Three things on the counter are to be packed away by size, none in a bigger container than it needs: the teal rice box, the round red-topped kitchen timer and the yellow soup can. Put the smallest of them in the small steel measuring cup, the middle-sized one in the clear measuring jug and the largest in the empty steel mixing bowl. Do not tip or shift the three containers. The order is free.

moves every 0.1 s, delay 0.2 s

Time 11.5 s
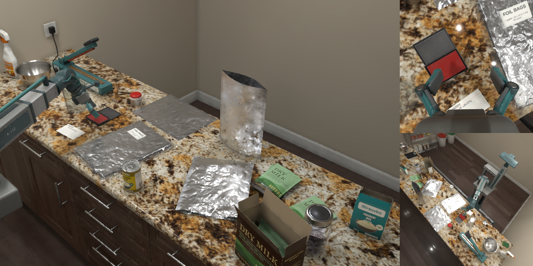C535 R378784698547588511534494406096e342735668

hold
R505497496
R513492490501501499500
R524486480502502497500
R535482470503504496500
R544481461503504495500
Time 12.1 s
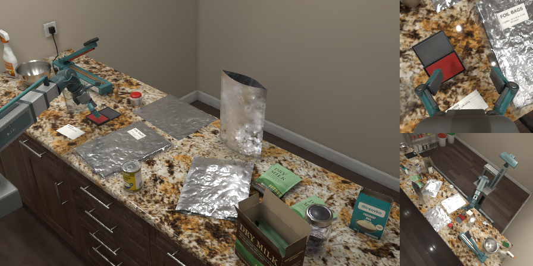C535 R380782696547587511534494406096e343735667

R548482456503505494500
R549484452504505493500
R548487449504505493500
R546488447504505494500
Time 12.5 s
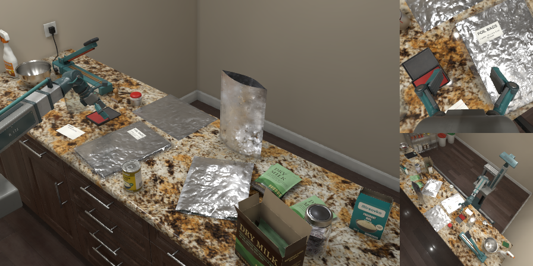C535 R396776682553584512528496404096e353731653

R544488445504504494500
R542488444503505495500
R539488442503505496500
R537488441502505498500
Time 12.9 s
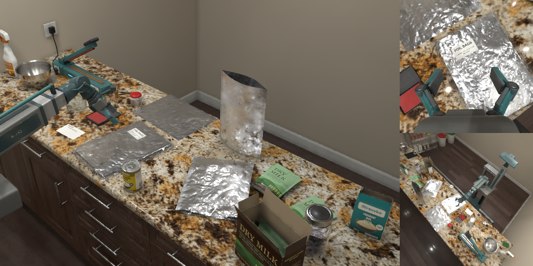C535 R411772664559580513523499403096e362730637

R534488439501505500500
R531489438500505505500
R528489436499506510500
R525489435499506515500
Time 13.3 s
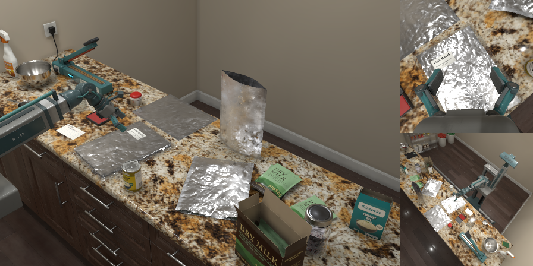C535 R421769647560579512518501402096e368728625

R522490435499506519500
R519491435499505522500
R516493434499505523500
R513496434498506523500
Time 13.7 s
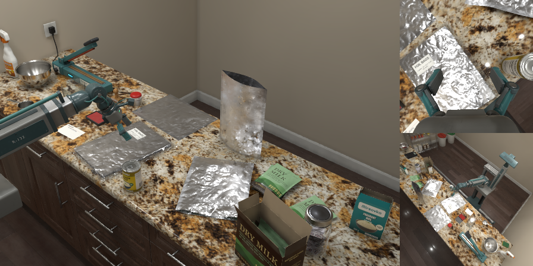C535 R430765623544590507511503401096e385719606

R511500433498506523500
R508508436497506522500
R506517439497506521500
R504521450497505518500
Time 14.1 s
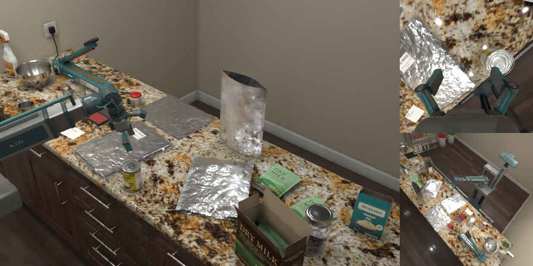C535 R434764604523597504505503400096e397715594

R503521462497504513500
R501517475498503509500
R500512485
R500507492499501503500
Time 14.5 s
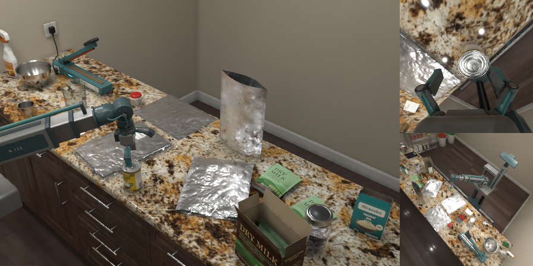C535 R435771587503600501499501400096e410719581

R500504496
R501502498
R500501499
hold
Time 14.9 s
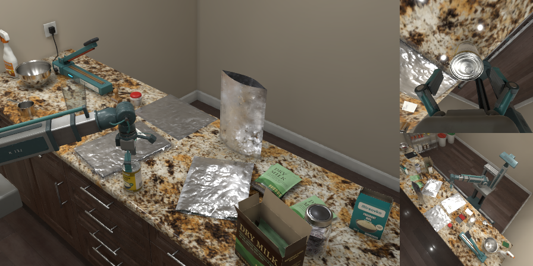C535 R435773585500600500498500400096e411721579

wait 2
R500504500
R500508500
R500510500
R500508500
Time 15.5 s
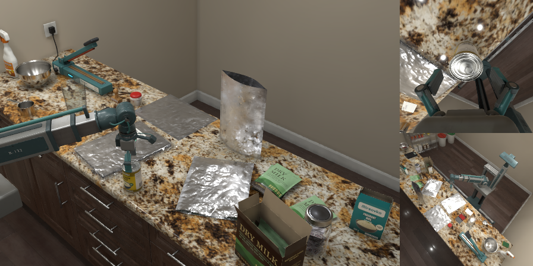C535 R435773585500600500498500400096e411721579

R500505500
hold
hold
R500501500500500500471
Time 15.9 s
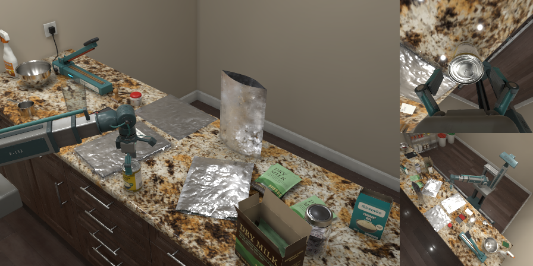C535 R435776585500600500498500400096e411723579

hold
hold
hold
hold
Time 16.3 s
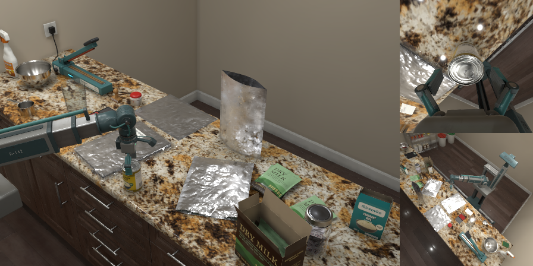C535 R435776585500600500498500400094e411723579

hold
hold
hold
hold
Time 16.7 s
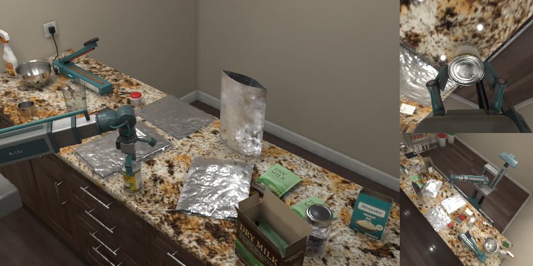C535 R435777585500600500498500400074e411724579

hold
R500490500
R499479501
R498461504
R495446508
R488443519
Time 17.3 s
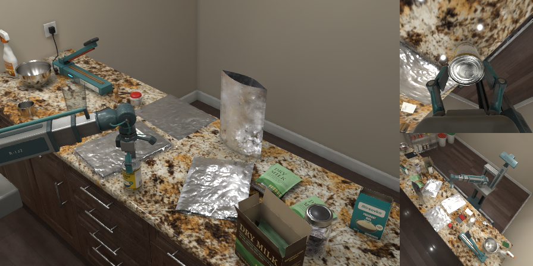C535 R435771585500600500498500400074e411719580

R481448531
R473459544
R468469552
R465477557
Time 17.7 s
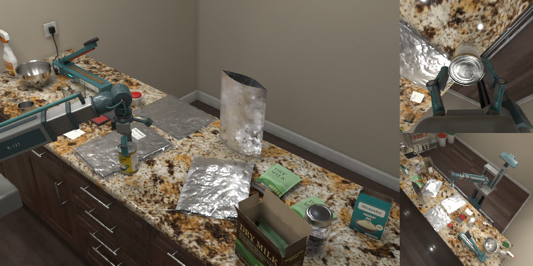C535 R431756592500600500498500400074e409708584

R463482559
R463485560
R463486561
R463486561
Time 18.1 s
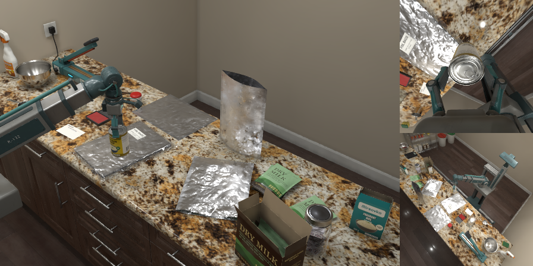C535 R420748610500600499498499400074e400700598

R463486560501499500500
R463486560
R463486560
R463486561
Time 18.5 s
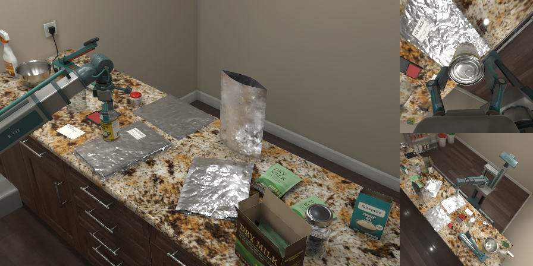C535 R408744630500600500498500400074e390697615

R463486561
R463486560
R463486560
R463486560
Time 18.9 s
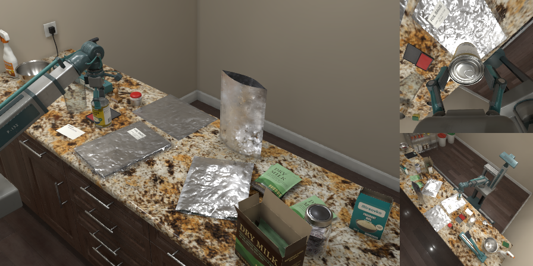C535 R396740650501600500498500400074e380693632

R463486561500501501500
R463486561
R463486561500502501500
R463487560500502500500
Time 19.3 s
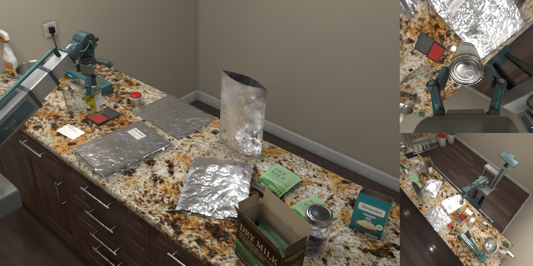C535 R382735673500600500498500400074e369688654

R463486560500503500500
R463486560501503500500
R463486560501503500500
R463488560501504500500
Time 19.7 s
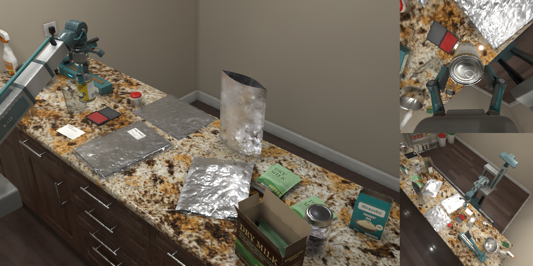C535 R370731692500600499495499400074e359684672

R463489561500504500500
R462491561500505500500
R462494561500505501500
R463498559501505501500
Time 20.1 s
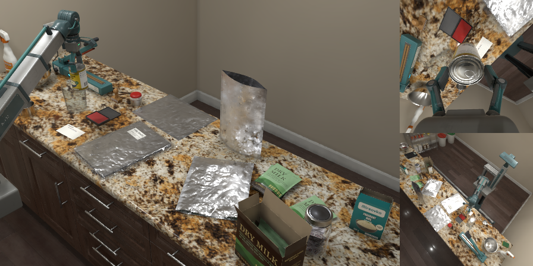C535 R358728712501600499490500400074e349680691

R466502555501505500500
R472504545500504500500
R479505534500503500500
R486503522
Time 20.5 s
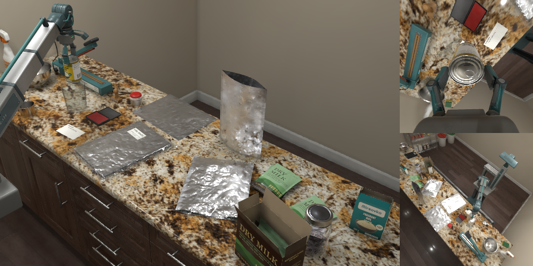C535 R347728729500600500485500401074e342680705

R492502513501502500500
R495500507
R497500504
hold
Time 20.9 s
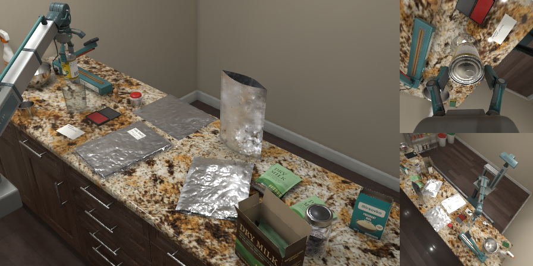C535 R343730737500600500483500402074e337681714

hold
hold
R501508499500498500500
R501521499500496500500
R501538500
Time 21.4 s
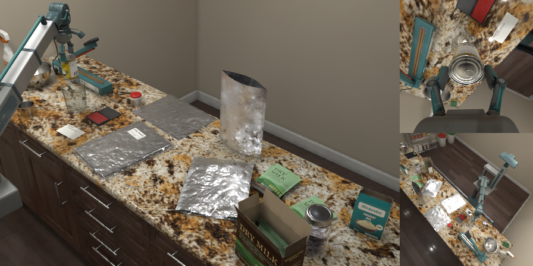C535 R342730737500600500482500402074e337682714

R500551500500497500500
R500559500
R500563499
R500563499
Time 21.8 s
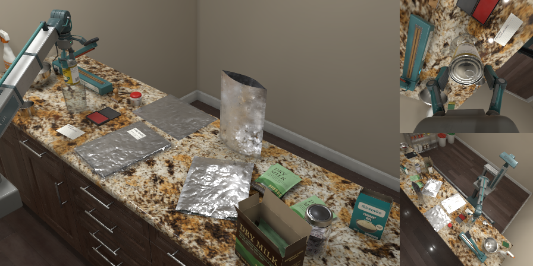C535 R343740737500600500486500401074e337691714

R500560499
R500550500
R500539500
R500527500
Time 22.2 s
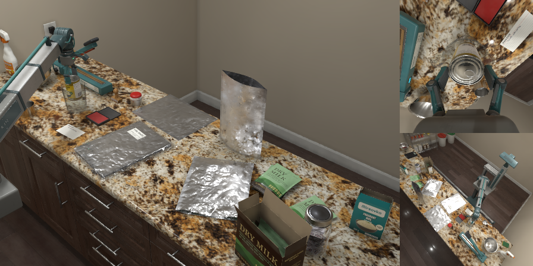C535 R343761737500600500487500401074e337709713

R500519499
R500512499
R500507499
R500504500
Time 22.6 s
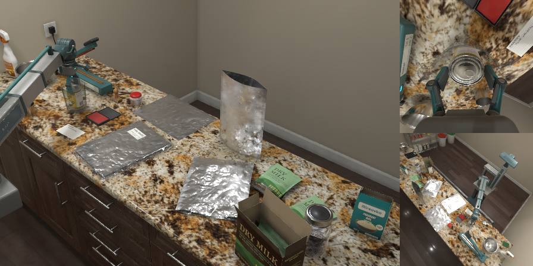C535 R343773737500600500487500401074e337719713

hold
hold
hold
R500500499500500500510
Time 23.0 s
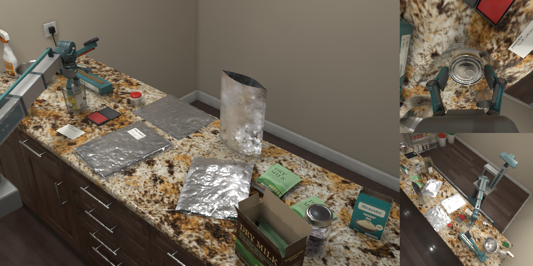C535 R343775737500600500487500401074e337722713

R500500499500500500505
hold
hold
R500498500
R500491500
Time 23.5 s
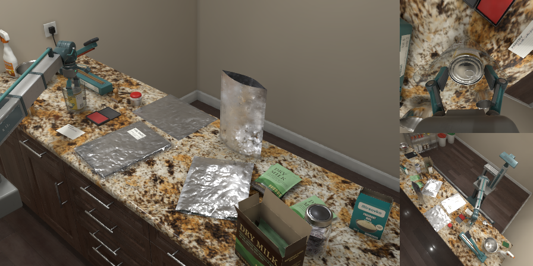C535 R343775737500600500487500401079e337722713

R500480500
R503464500500500499500
R507451500501500497500
R518449500502500492500
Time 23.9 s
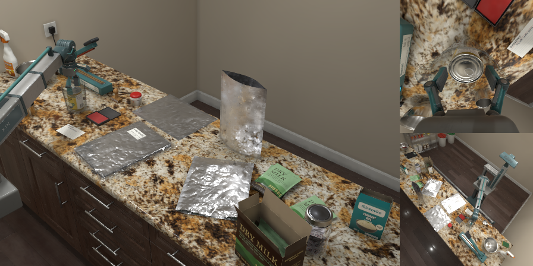C535 R343773737500600500487500401079e337719713

R528457499504501486505
R538471499505501482500
R544483499506501479500
R547492498506501477500
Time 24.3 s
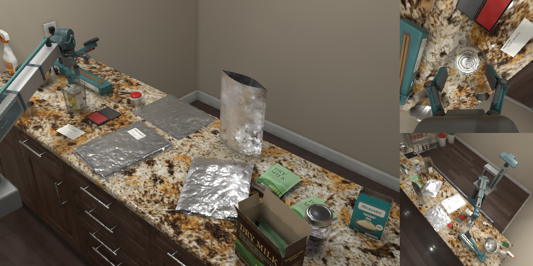C535 R349756737510599503486504401083e337705711

R548498498506501476500
R548501498506501476500
R548503498506501476500
R548503498506501476500
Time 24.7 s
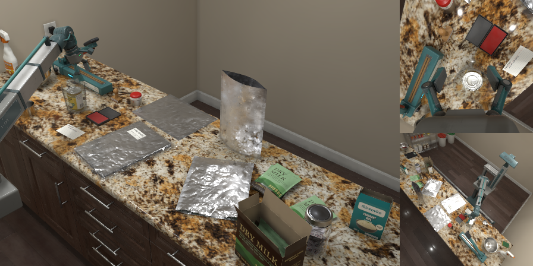C535 R364754737535593509487514402084e338707707

R547503499506501477500
R542503499505500479500
R534503499505500483500
R521502499503500489500
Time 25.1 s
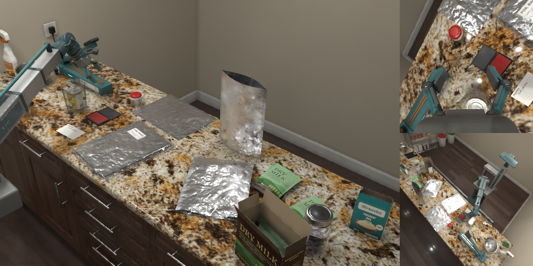C535 R378754736555582514491523403084e340712704

R511501499502500494500
hold
hold
hold
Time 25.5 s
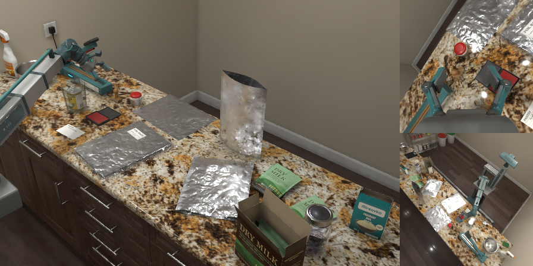C535 R387755736567572517495528404084e342718702

hold
B500498498
B500491493
B500481485
B501470477
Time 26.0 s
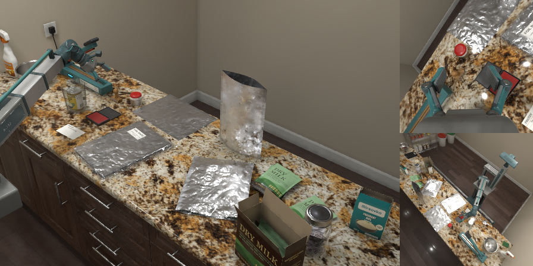C535 R388755735568572517494528404084e344718701

B501461469
B502453463
B504446458
B506440453
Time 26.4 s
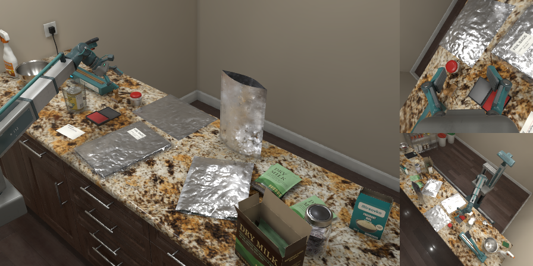C535 R413755718569572512487528405084e369718685

B509436450
B512434448
B514433447
B517434447
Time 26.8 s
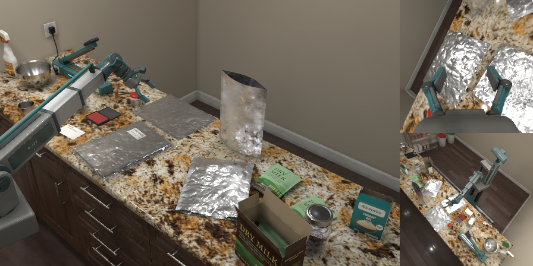C535 R451755687570572503476528407084e400718663

B519438449
B520442453
B520449457
B519456462
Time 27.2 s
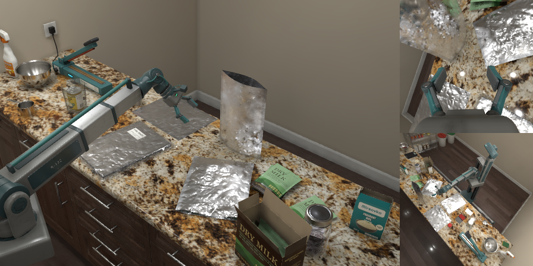C535 R498755644569572493461528412084e444718629

B517464468
B514472475
B510481483
B505490491
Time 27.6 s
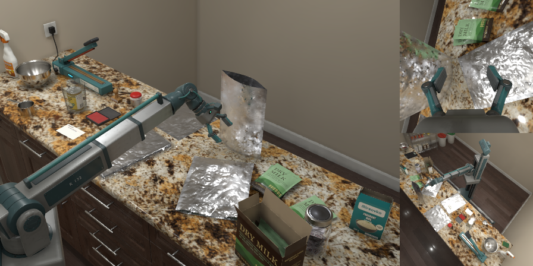C535 R530755610568572485451528417084e474718601

hold
hold
hold
hold
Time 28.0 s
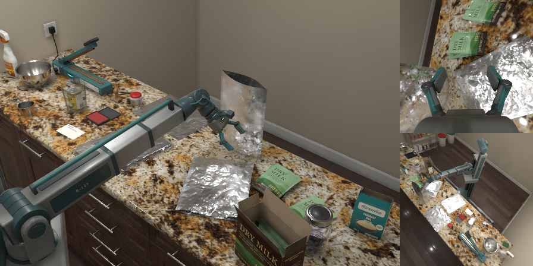C535 R538755600567572482449528419084e482718593

hold
hold
hold
R510500494499500500500
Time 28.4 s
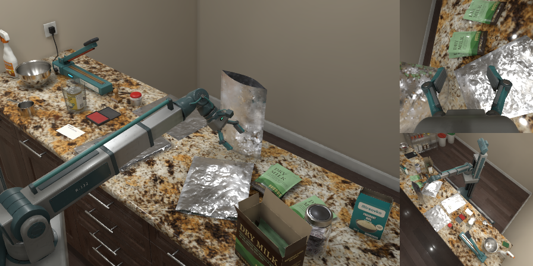C535 R538755600567572482449528419084e482718593

R521499487498501500500
R536499477497501500500
R547499470496502500500
R555498465496502500500
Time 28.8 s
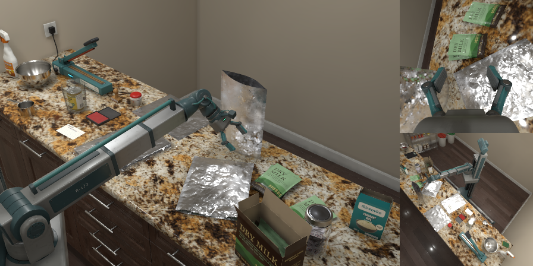C535 R542755598567572481448527419084e485718592

R559498463495502500500
R561498462495502500500
R561498462495502499500
R561498462495501499500
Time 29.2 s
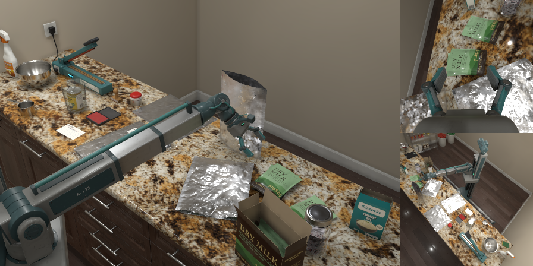C535 R560755587567571476446523419084e500718586

R560498462495501500500
R560498461494501500500
R560498461494501500500
R561498461494501500500
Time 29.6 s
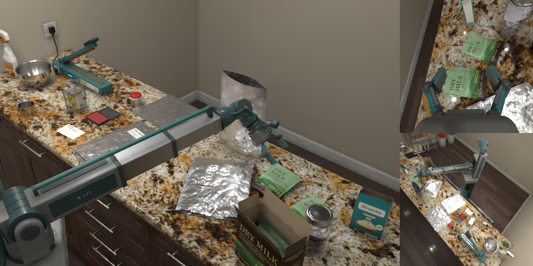C535 R580754574566569471445519418084e519718579

R561498462495500500500
R561498462495500500500
R560498462495500500500
R560498462494500500500
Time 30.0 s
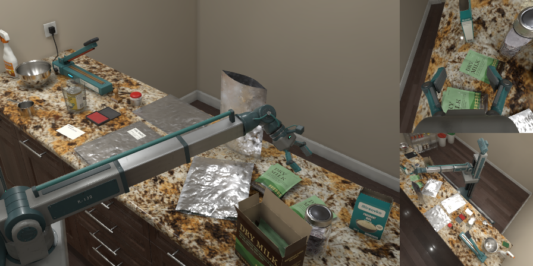C535 R603753560566567466445512418084e543718568

R561498462494500499500
R561498462494500499500
R560499462494499500500
R558501463494499500500
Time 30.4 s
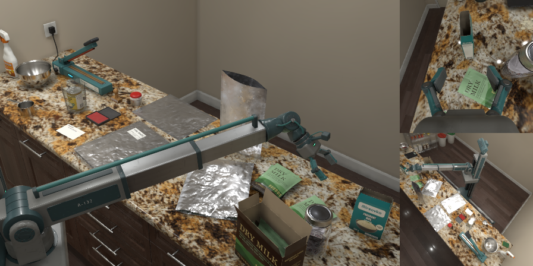C535 R620753549566565462445508417084e557719562

R554503465495499500500
R545505472496499500500
R534506479497500500500
R521505487
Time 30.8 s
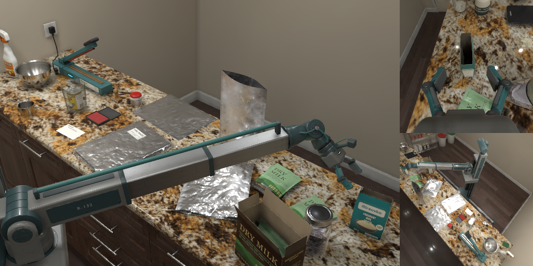C535 R641753536566563459445502416084e579720552

R513504492498500500500
R507502495
R504501497
hold
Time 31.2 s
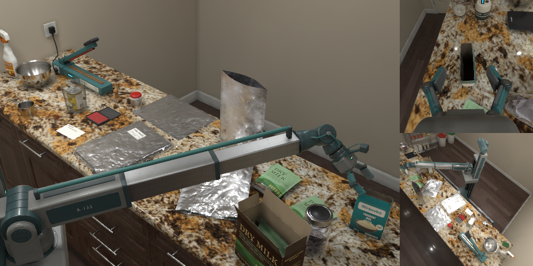C535 R646755533566562457445500416084e585722550

hold
hold
R502509498
R504519496
R506531495500499500500
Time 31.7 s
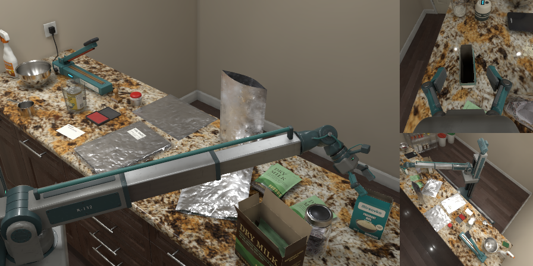C535 R647755532566562457446500416084e586722549

R506537495
R504538497
R503534498
R502525499
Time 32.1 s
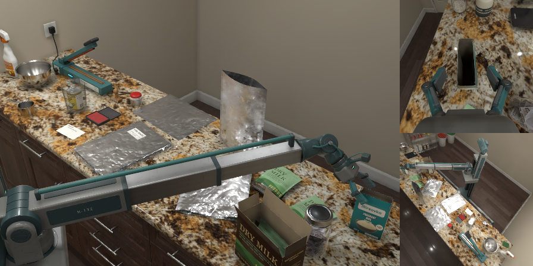C535 R649766531566561457446500416084e587732548

R501518499
R501510499
hold
hold
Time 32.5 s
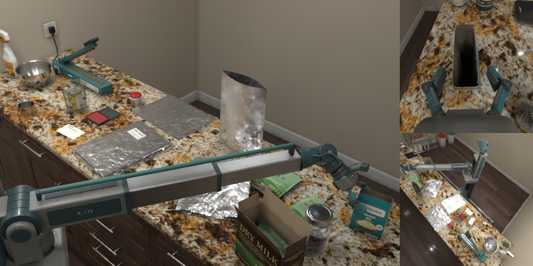C535 R649773530566561458446500416084e588738547

R500500500500500500460
R500500501500500500460
R500500501500500500460
hold
R500500500
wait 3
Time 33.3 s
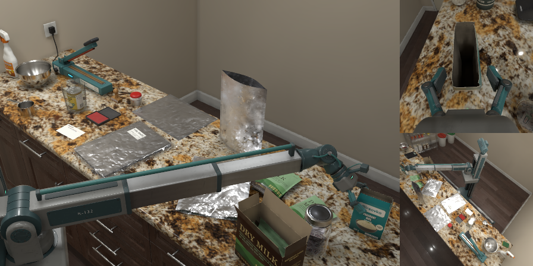C535 R649774530566561458446500416084e588739547

R500500500500500500465
hold
hold
R500500500
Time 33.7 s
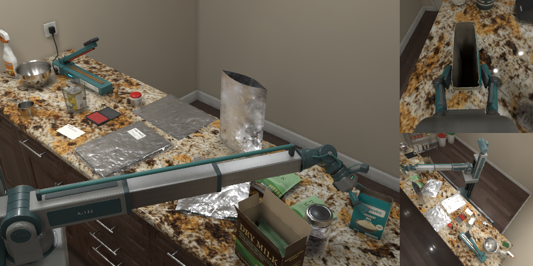C535 R649774530566561458446500416047e588739547

hold
hold
R500490500
R499478501
R496459502
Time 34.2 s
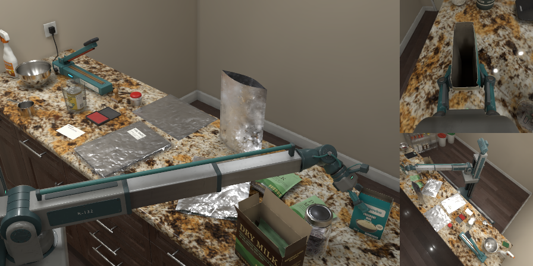C535 R649774530566562458446500416047e588739547

R490446505500499499500
R477443511500498499500
R464448518500496499500
R450460524500495500500
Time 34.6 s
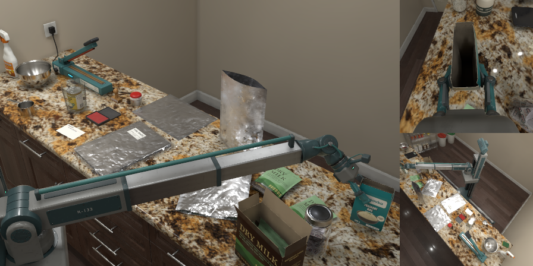C535 R647759532567562458447500415047e585725548

R442470528500493500500
R437480531500493500500
R435484532499492499500
R434487532499492499500
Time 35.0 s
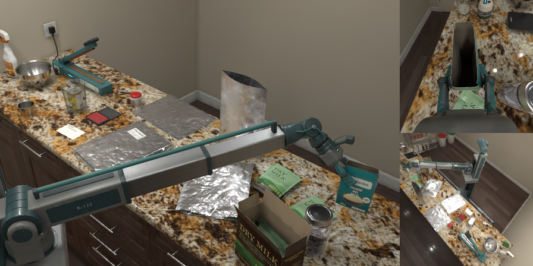C535 R629748540569562463453500412047e566715553

R434488532500492500500
R435488532500492500500
R434489532500492500500
R434490533500491500500
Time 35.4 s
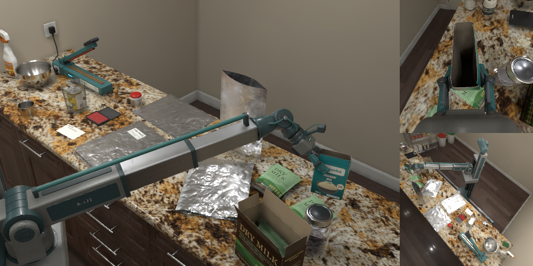C535 R608744551573562469461500408047e544712558

R434490533500491500500
R434489533500491500500
R434488532500491500500
R434489532500490500500
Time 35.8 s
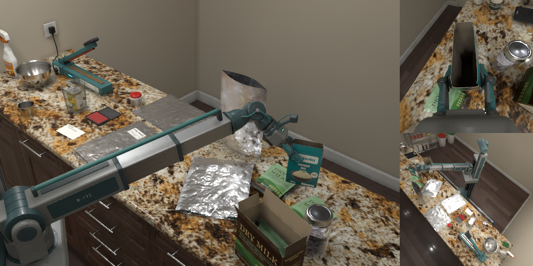C535 R586740562575562477471500404047e522710563

R434489532500490500500
R435489532500490500500
R435489533500490499500
R434489533500489499500
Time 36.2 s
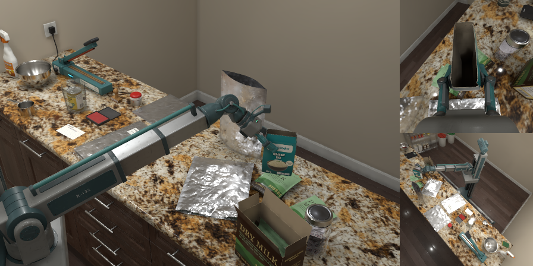C535 R564737572577562485481500402047e500707567

R434489533500489500500
R434489532500488500500
R434489532500488500500
R434489533500488500500
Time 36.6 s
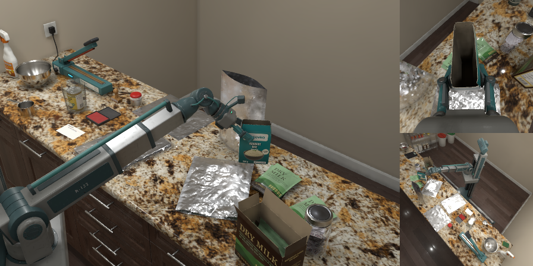C535 R543733583579562495494500400047e479705571

R434489533500488500500
R434489533500488500500
R434489533500487500500
R434489533500487500500
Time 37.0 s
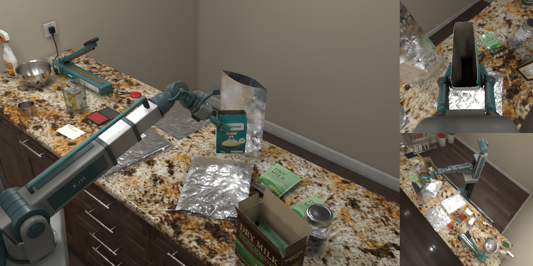C535 R521730594578562506508500400047e460702574

R434489533500486500500
R436490532501486500500
R439490531501487500500
R449492525501489499500
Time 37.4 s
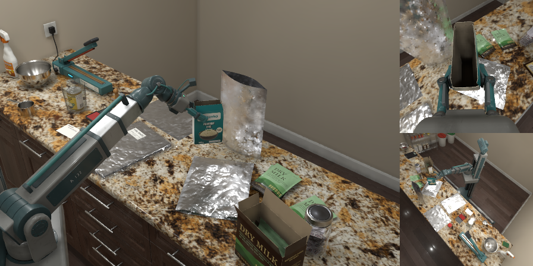C535 R499727605577562517523500403047e442700576

R461493519500492499500
R477495511500495499500
R489497506500497500500
hold
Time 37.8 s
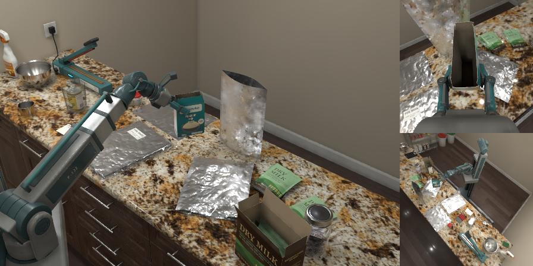C535 R485724612575561526533500405047e430698578

hold
hold
hold
B499502501
B497506504
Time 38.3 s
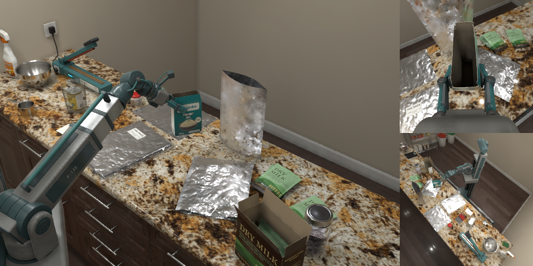C535 R484724612574562527534500406047e430698578

B493513508
B489520512
B485526516
B482532520
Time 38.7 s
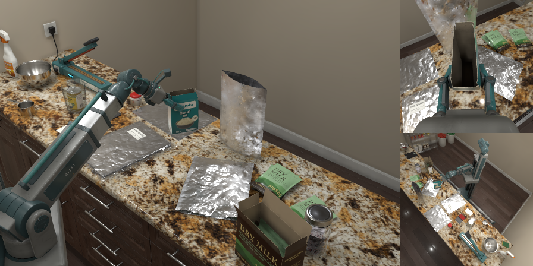C535 R479724617574562528535500406047e426698580

B480539523
B478545526
B476549529
B475554532
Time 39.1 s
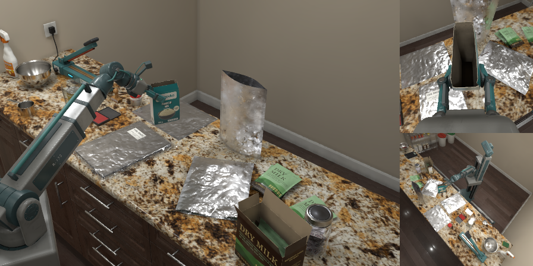C535 R455724639571562533542500409047e403698600

B475559534
B474563535
B475565537
B477567538
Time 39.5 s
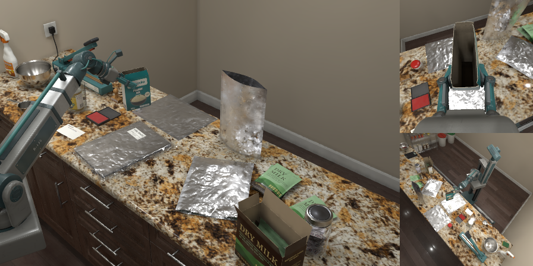C535 R419724668568562540551500414047e372698624

B479568538
B481569537
B483568537
B485566536
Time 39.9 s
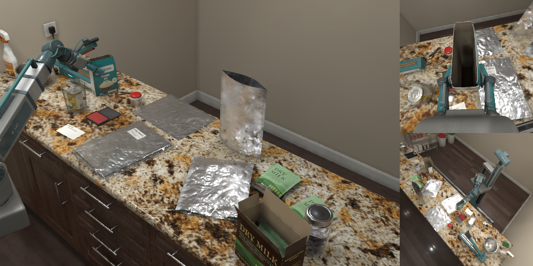C535 R378724699563562547560500420047e336698650

B488564534
B490560532
B492556530
B495550527
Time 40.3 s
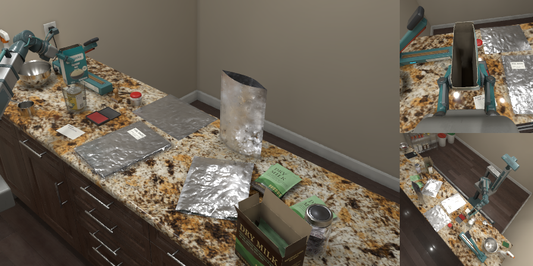C535 R339724726558562554568500427047e303698672

B496544524
B497538520
B498531517
B499524513
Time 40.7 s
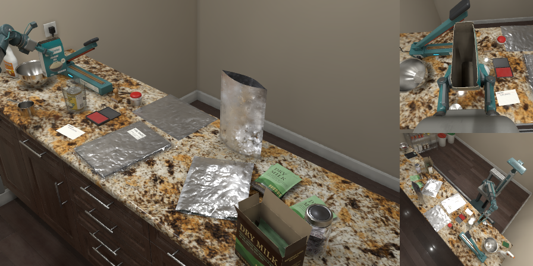C535 R312724743554562558573500432047e280698687

B500516509
B500509504
hold
hold
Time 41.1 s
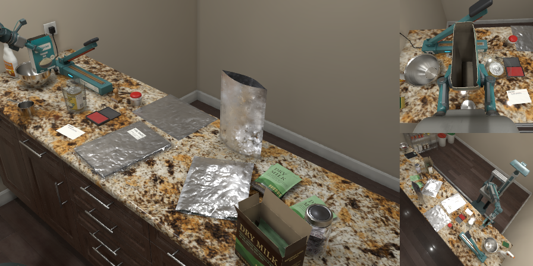C535 R301724750552562559575500434047e270698693

hold
hold
hold
R495501507
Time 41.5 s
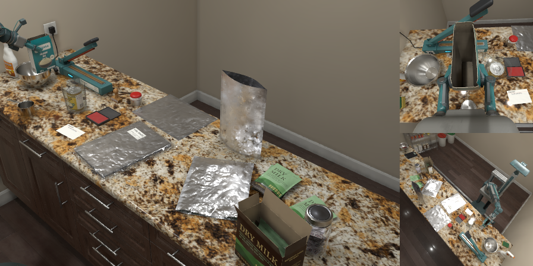C535 R301724749552562559575500434047e271698692

R490503515
R482505526
R478507532500499500500
R478506531
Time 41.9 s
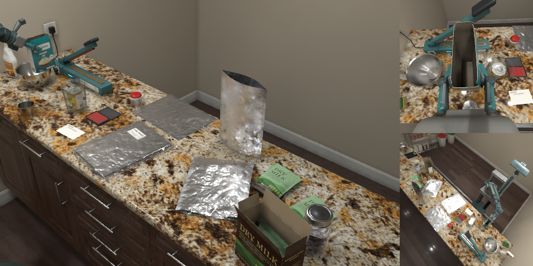C535 R299725754552562559575500434047e268699696

R482505525
R488503517
R493501510
R495501506
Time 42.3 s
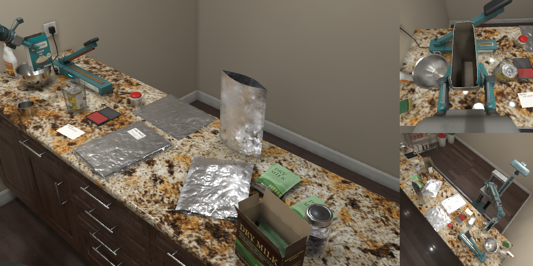C535 R293727762551562559576500435047e264700704

R497500503
hold
hold
hold
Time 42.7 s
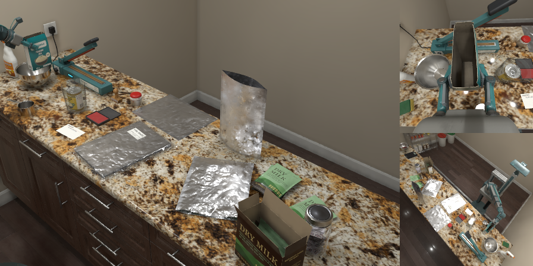C535 R291728764551562560576500435047e263700706

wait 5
R495502507
R488505517
R479510531
R472514541501500499500
R467516548
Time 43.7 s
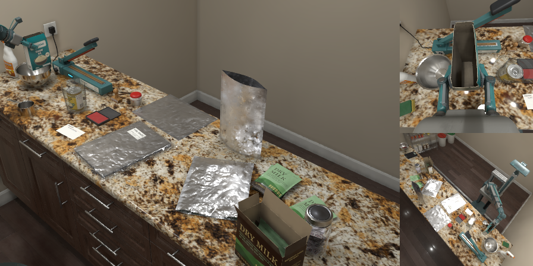C535 R289729767551562560576500435047e261701708

R464517552
R463518553
R463520553
R465525549501500500500
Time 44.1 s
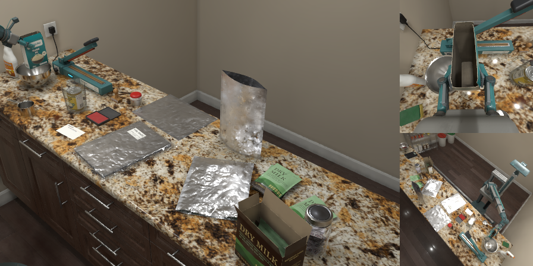C535 R277735785552561560576500435047e250706727

R469532544
R477544532
R485552521
R492553510
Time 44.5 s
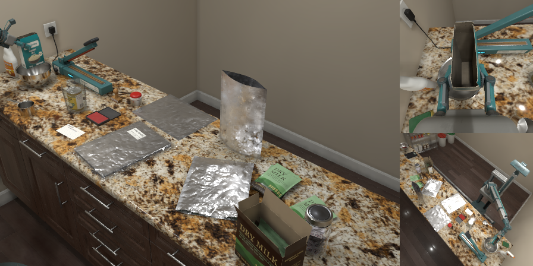C535 R267745800552561560576500435047e241715742

R497548504500500500500
R499537501
R500526499
R500517499
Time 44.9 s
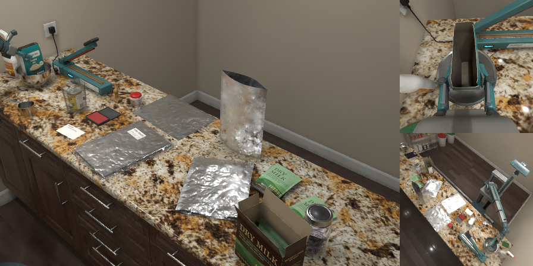C535 R265762803552561560576500435047e239729744

R500510499
R500506500
hold
hold
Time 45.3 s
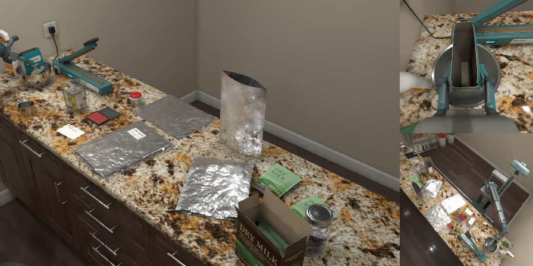C535 R265766803552561560576500435047e239733744

hold
R500500499500500500521
hold
hold
hold
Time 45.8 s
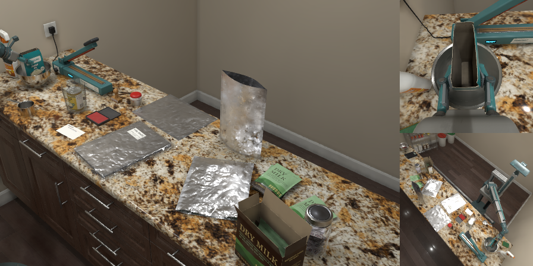C535 R265767803552561560576500435047e239733744

hold
hold
R499498500
R498492498
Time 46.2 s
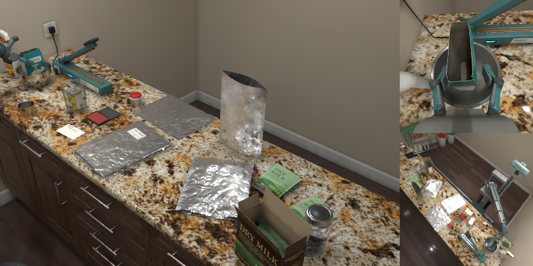C535 R265767803552561560576500435068e239733744

R496482496
R492468492
R489456488
R487448486
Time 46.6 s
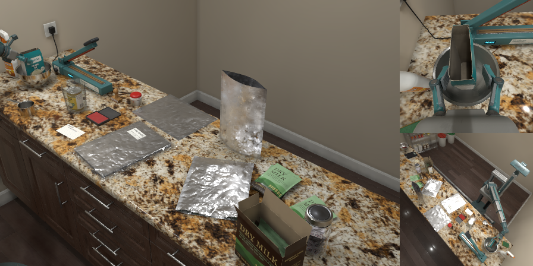C535 R264763802552561560576500434068e239731743

R487447485
R490454488
R493465491
R495479495
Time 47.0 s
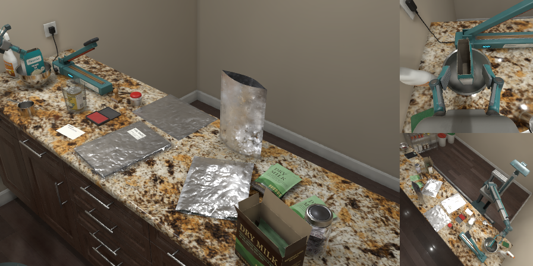C535 R260747798552561560576500435068e236718740

hold
R499497499
hold
hold
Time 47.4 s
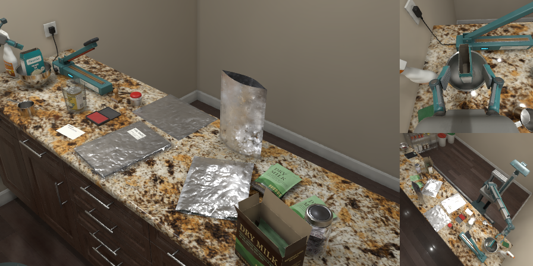C535 R259740796552561560576500435068e234710737

R511497497499501500518
R524494493499502501500
R544489488497504503500
R560486483497505504500
R572482480496506505500
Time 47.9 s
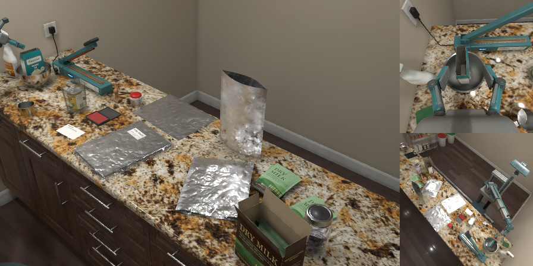C535 R265738794552562558574500433082e239708737

R579481478496507505500
R582479477495507504500
R583480476495507504500
R583479476496507503500
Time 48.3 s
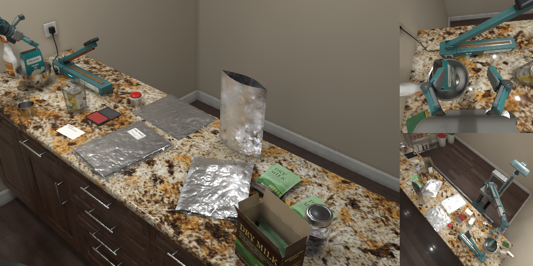C535 R286733788553567553570501429086e254703734

R583479476497508503500
R584479477498508502500
R584479477499508501500
R584479477499508500500
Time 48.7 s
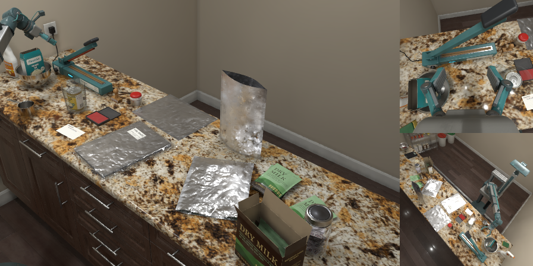C535 R313726780554571545564500423086e277694731

R583479477500508499500
R583479477500508499500
R584481476500507499500
R584484476500507500500
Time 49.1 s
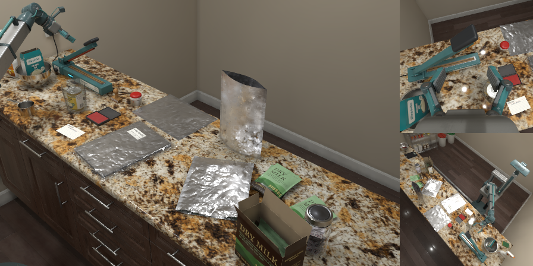C535 R344719772557572539556500417086e305686727

R585488476499507501500
R584496476499507503500
R584505477498507504500
R581520477498507504500
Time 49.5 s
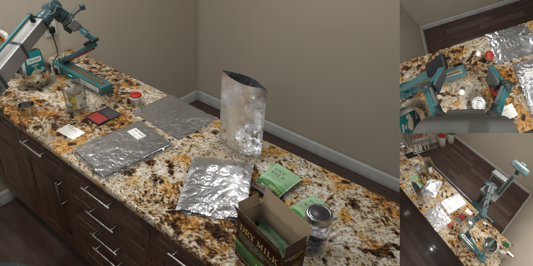C535 R369714765559572535550500414086e323683724

R575533479498506504500
R564551481498505503500
R552564485498504502500
R540575488499503501500
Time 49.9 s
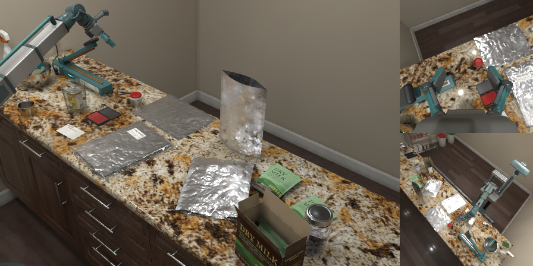C535 R397723757558577528543501410086e352688721

R530581491499502501500
R524584493500502501500
R522585494499502501500
R520581494
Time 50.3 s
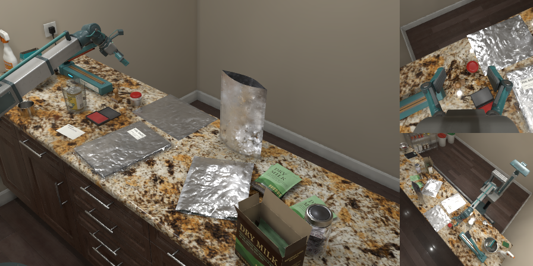C535 R409749754557578526541500409086e362710719

R518575495499501501500
R514560495
R510545496500501501500
R507529497
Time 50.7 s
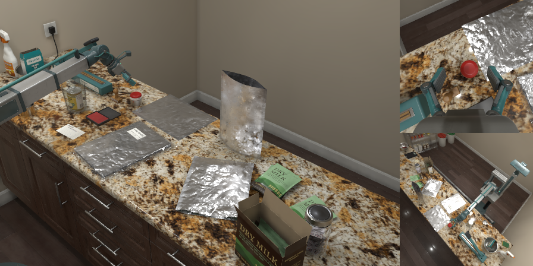C535 R415772753557578524539500408086e367727719

R504517499
R502510499
R501506500
hold
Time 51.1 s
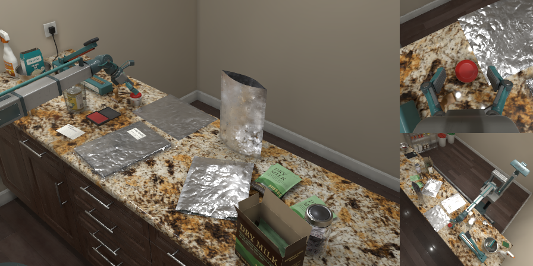C535 R417782752557579524539500408086e370737718

hold
hold
R502507501
R503513502
R504516503
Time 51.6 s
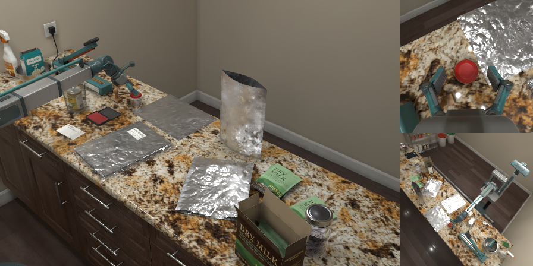C535 R417783752557579524539500408086e370739718

R504514502
hold
R501505500
hold
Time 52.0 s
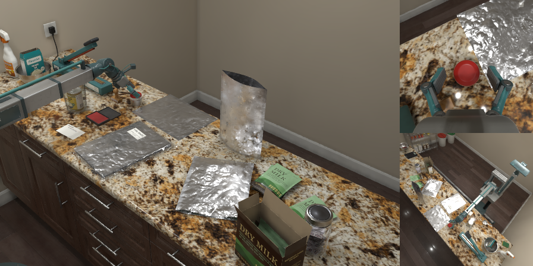C535 R418787753557579524539500408086e371742719

R500500500500500500468
R500500500
hold
hold
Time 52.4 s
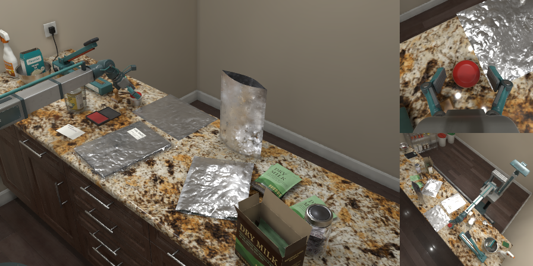C535 R419788753557579524539500408085e371743719

hold
hold
hold
hold
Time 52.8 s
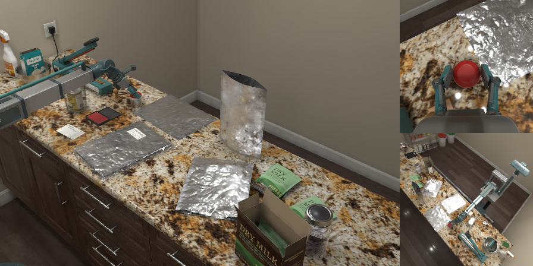C535 R419788753557579524539500408061e371743719

R500491500
R499479500
R498462499
R494448496
R486441491
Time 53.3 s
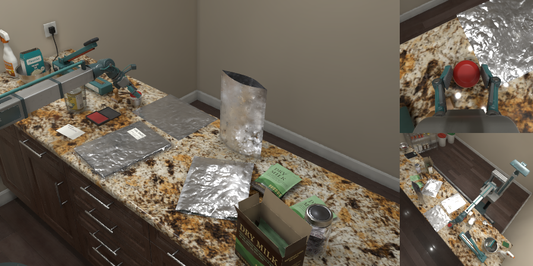C535 R419785753557579524539500408061e371739719

R476441485
R464447478
R455455474500501500500
R449461471
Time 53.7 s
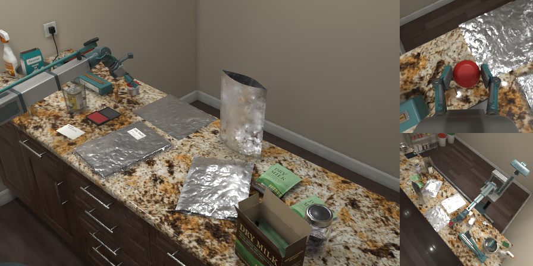C535 R414766749557579524539500408061e365722715

R446465471
R444467472
R443468473500499500500
R442469475
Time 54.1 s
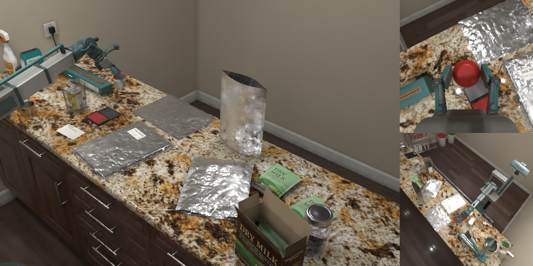C535 R397753740557579524538500408061e349712705

R441470476500498500500
R439475478
R436480480500498500500
R434487482500497500500
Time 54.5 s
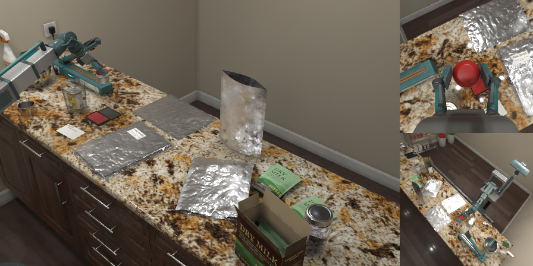C535 R380744733557579524539500408061e336706698

R432492483500496500500
R431496485500495500500
R430499488500494500500
R430500491500494501500
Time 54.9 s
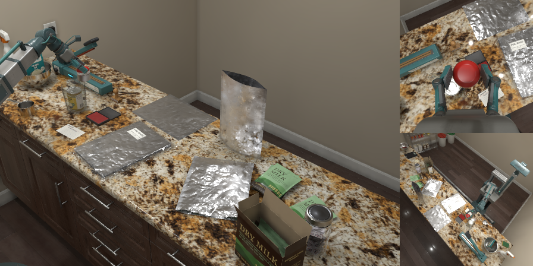C535 R356739726556579526543500410061e312702688

R430501494500493501500
R430505496500493501500
R431510498500492500500
R433518501500492500500
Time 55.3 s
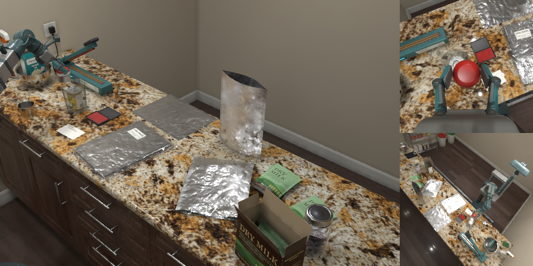C535 R333739723554579530549500413061e293703683

R436526502500492500500
R440532504500492501500
R446533505500492501500
R457528505500493501500
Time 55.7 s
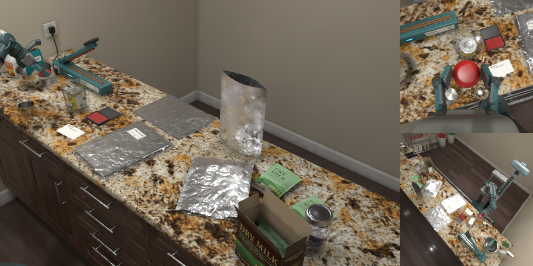C535 R314744723552578534555500417061e281707680

R468522504
R479515503500497500500
R487509502500498500500
R493505501
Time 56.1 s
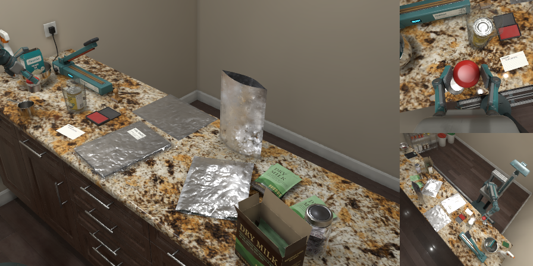C535 R297754725548579538562500421061e268716679

R496502500
hold
R499500500
hold
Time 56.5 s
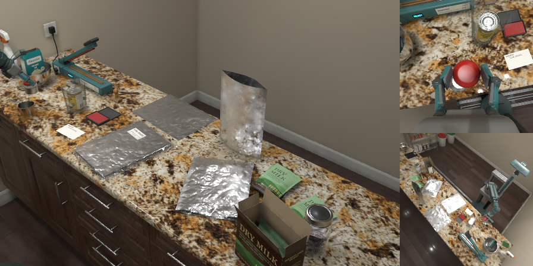C535 R295756725548579539563500422061e267717679

hold
R492506501500499500500
R483513503500497500500
R472523505500496500500
R467532506500495500500
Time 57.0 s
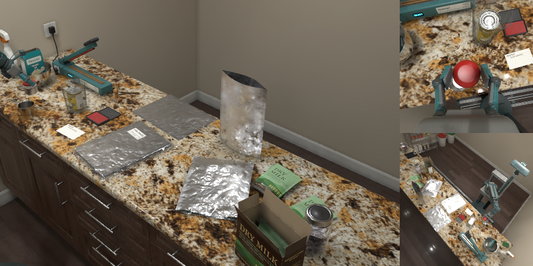C535 R294757725548579539563500423061e267718679

R471544505
R480552503500497500500
R490552502
R496546500
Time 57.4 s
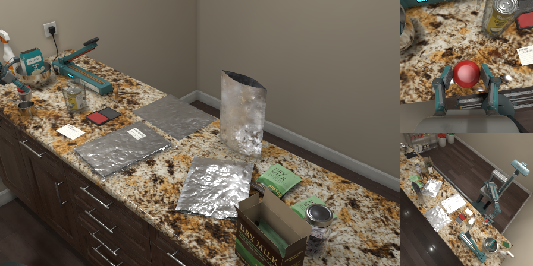C535 R283771727546578541567500426061e259729679

R498535500
R499525499
R500516500
R500510500
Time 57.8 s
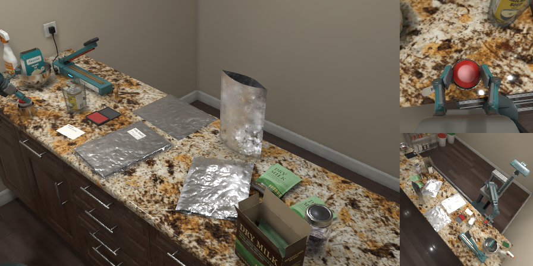C535 R282783727546578542568500426061e258738679

R500505500
hold
hold
hold
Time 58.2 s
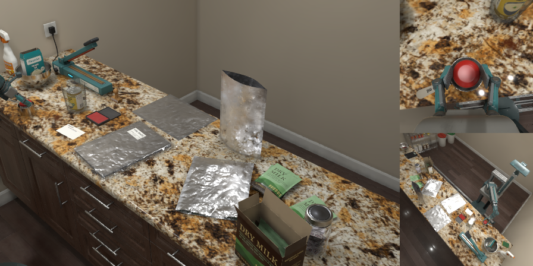C535 R282787727546579542568500426061e258742679

R500500500500500500511
hold
hold
hold
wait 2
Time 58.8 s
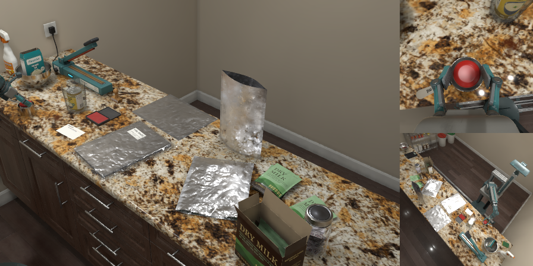C535 R282787727546579542568500426069e258742679

R500498499
R498490498
R496479495
R493462490
R492448485500500500524
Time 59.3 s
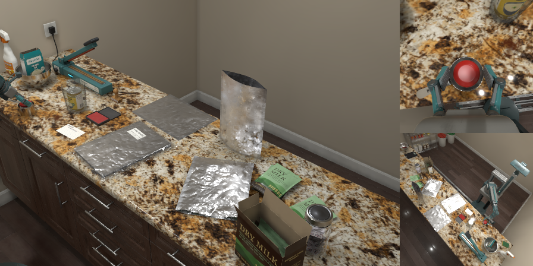C535 R282785727546579542568500426072e258740678

R492440479
R494439476
R496449479499500500500
R498467487
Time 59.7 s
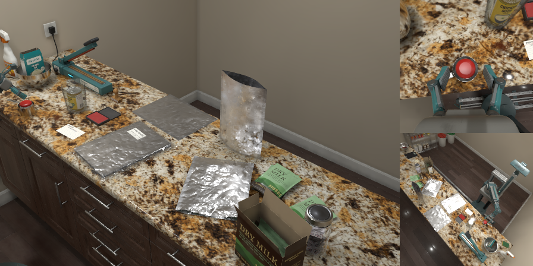C535 R280771723545579542568500426072e256730674

hold
hold
hold
hold
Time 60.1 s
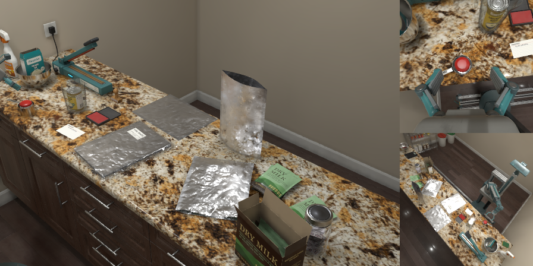C535 R279758718545579541568500426096e255719670

hold
hold
hold
hold
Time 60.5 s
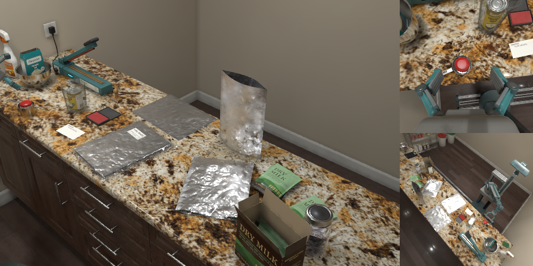C535 R279758718545579541568499426096e255719670

hold
hold
hold
hold
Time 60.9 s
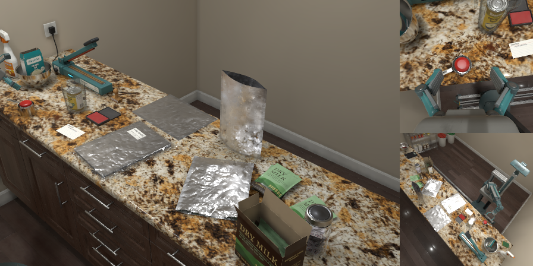C535 R279758718545579541568499426096e255719670

done
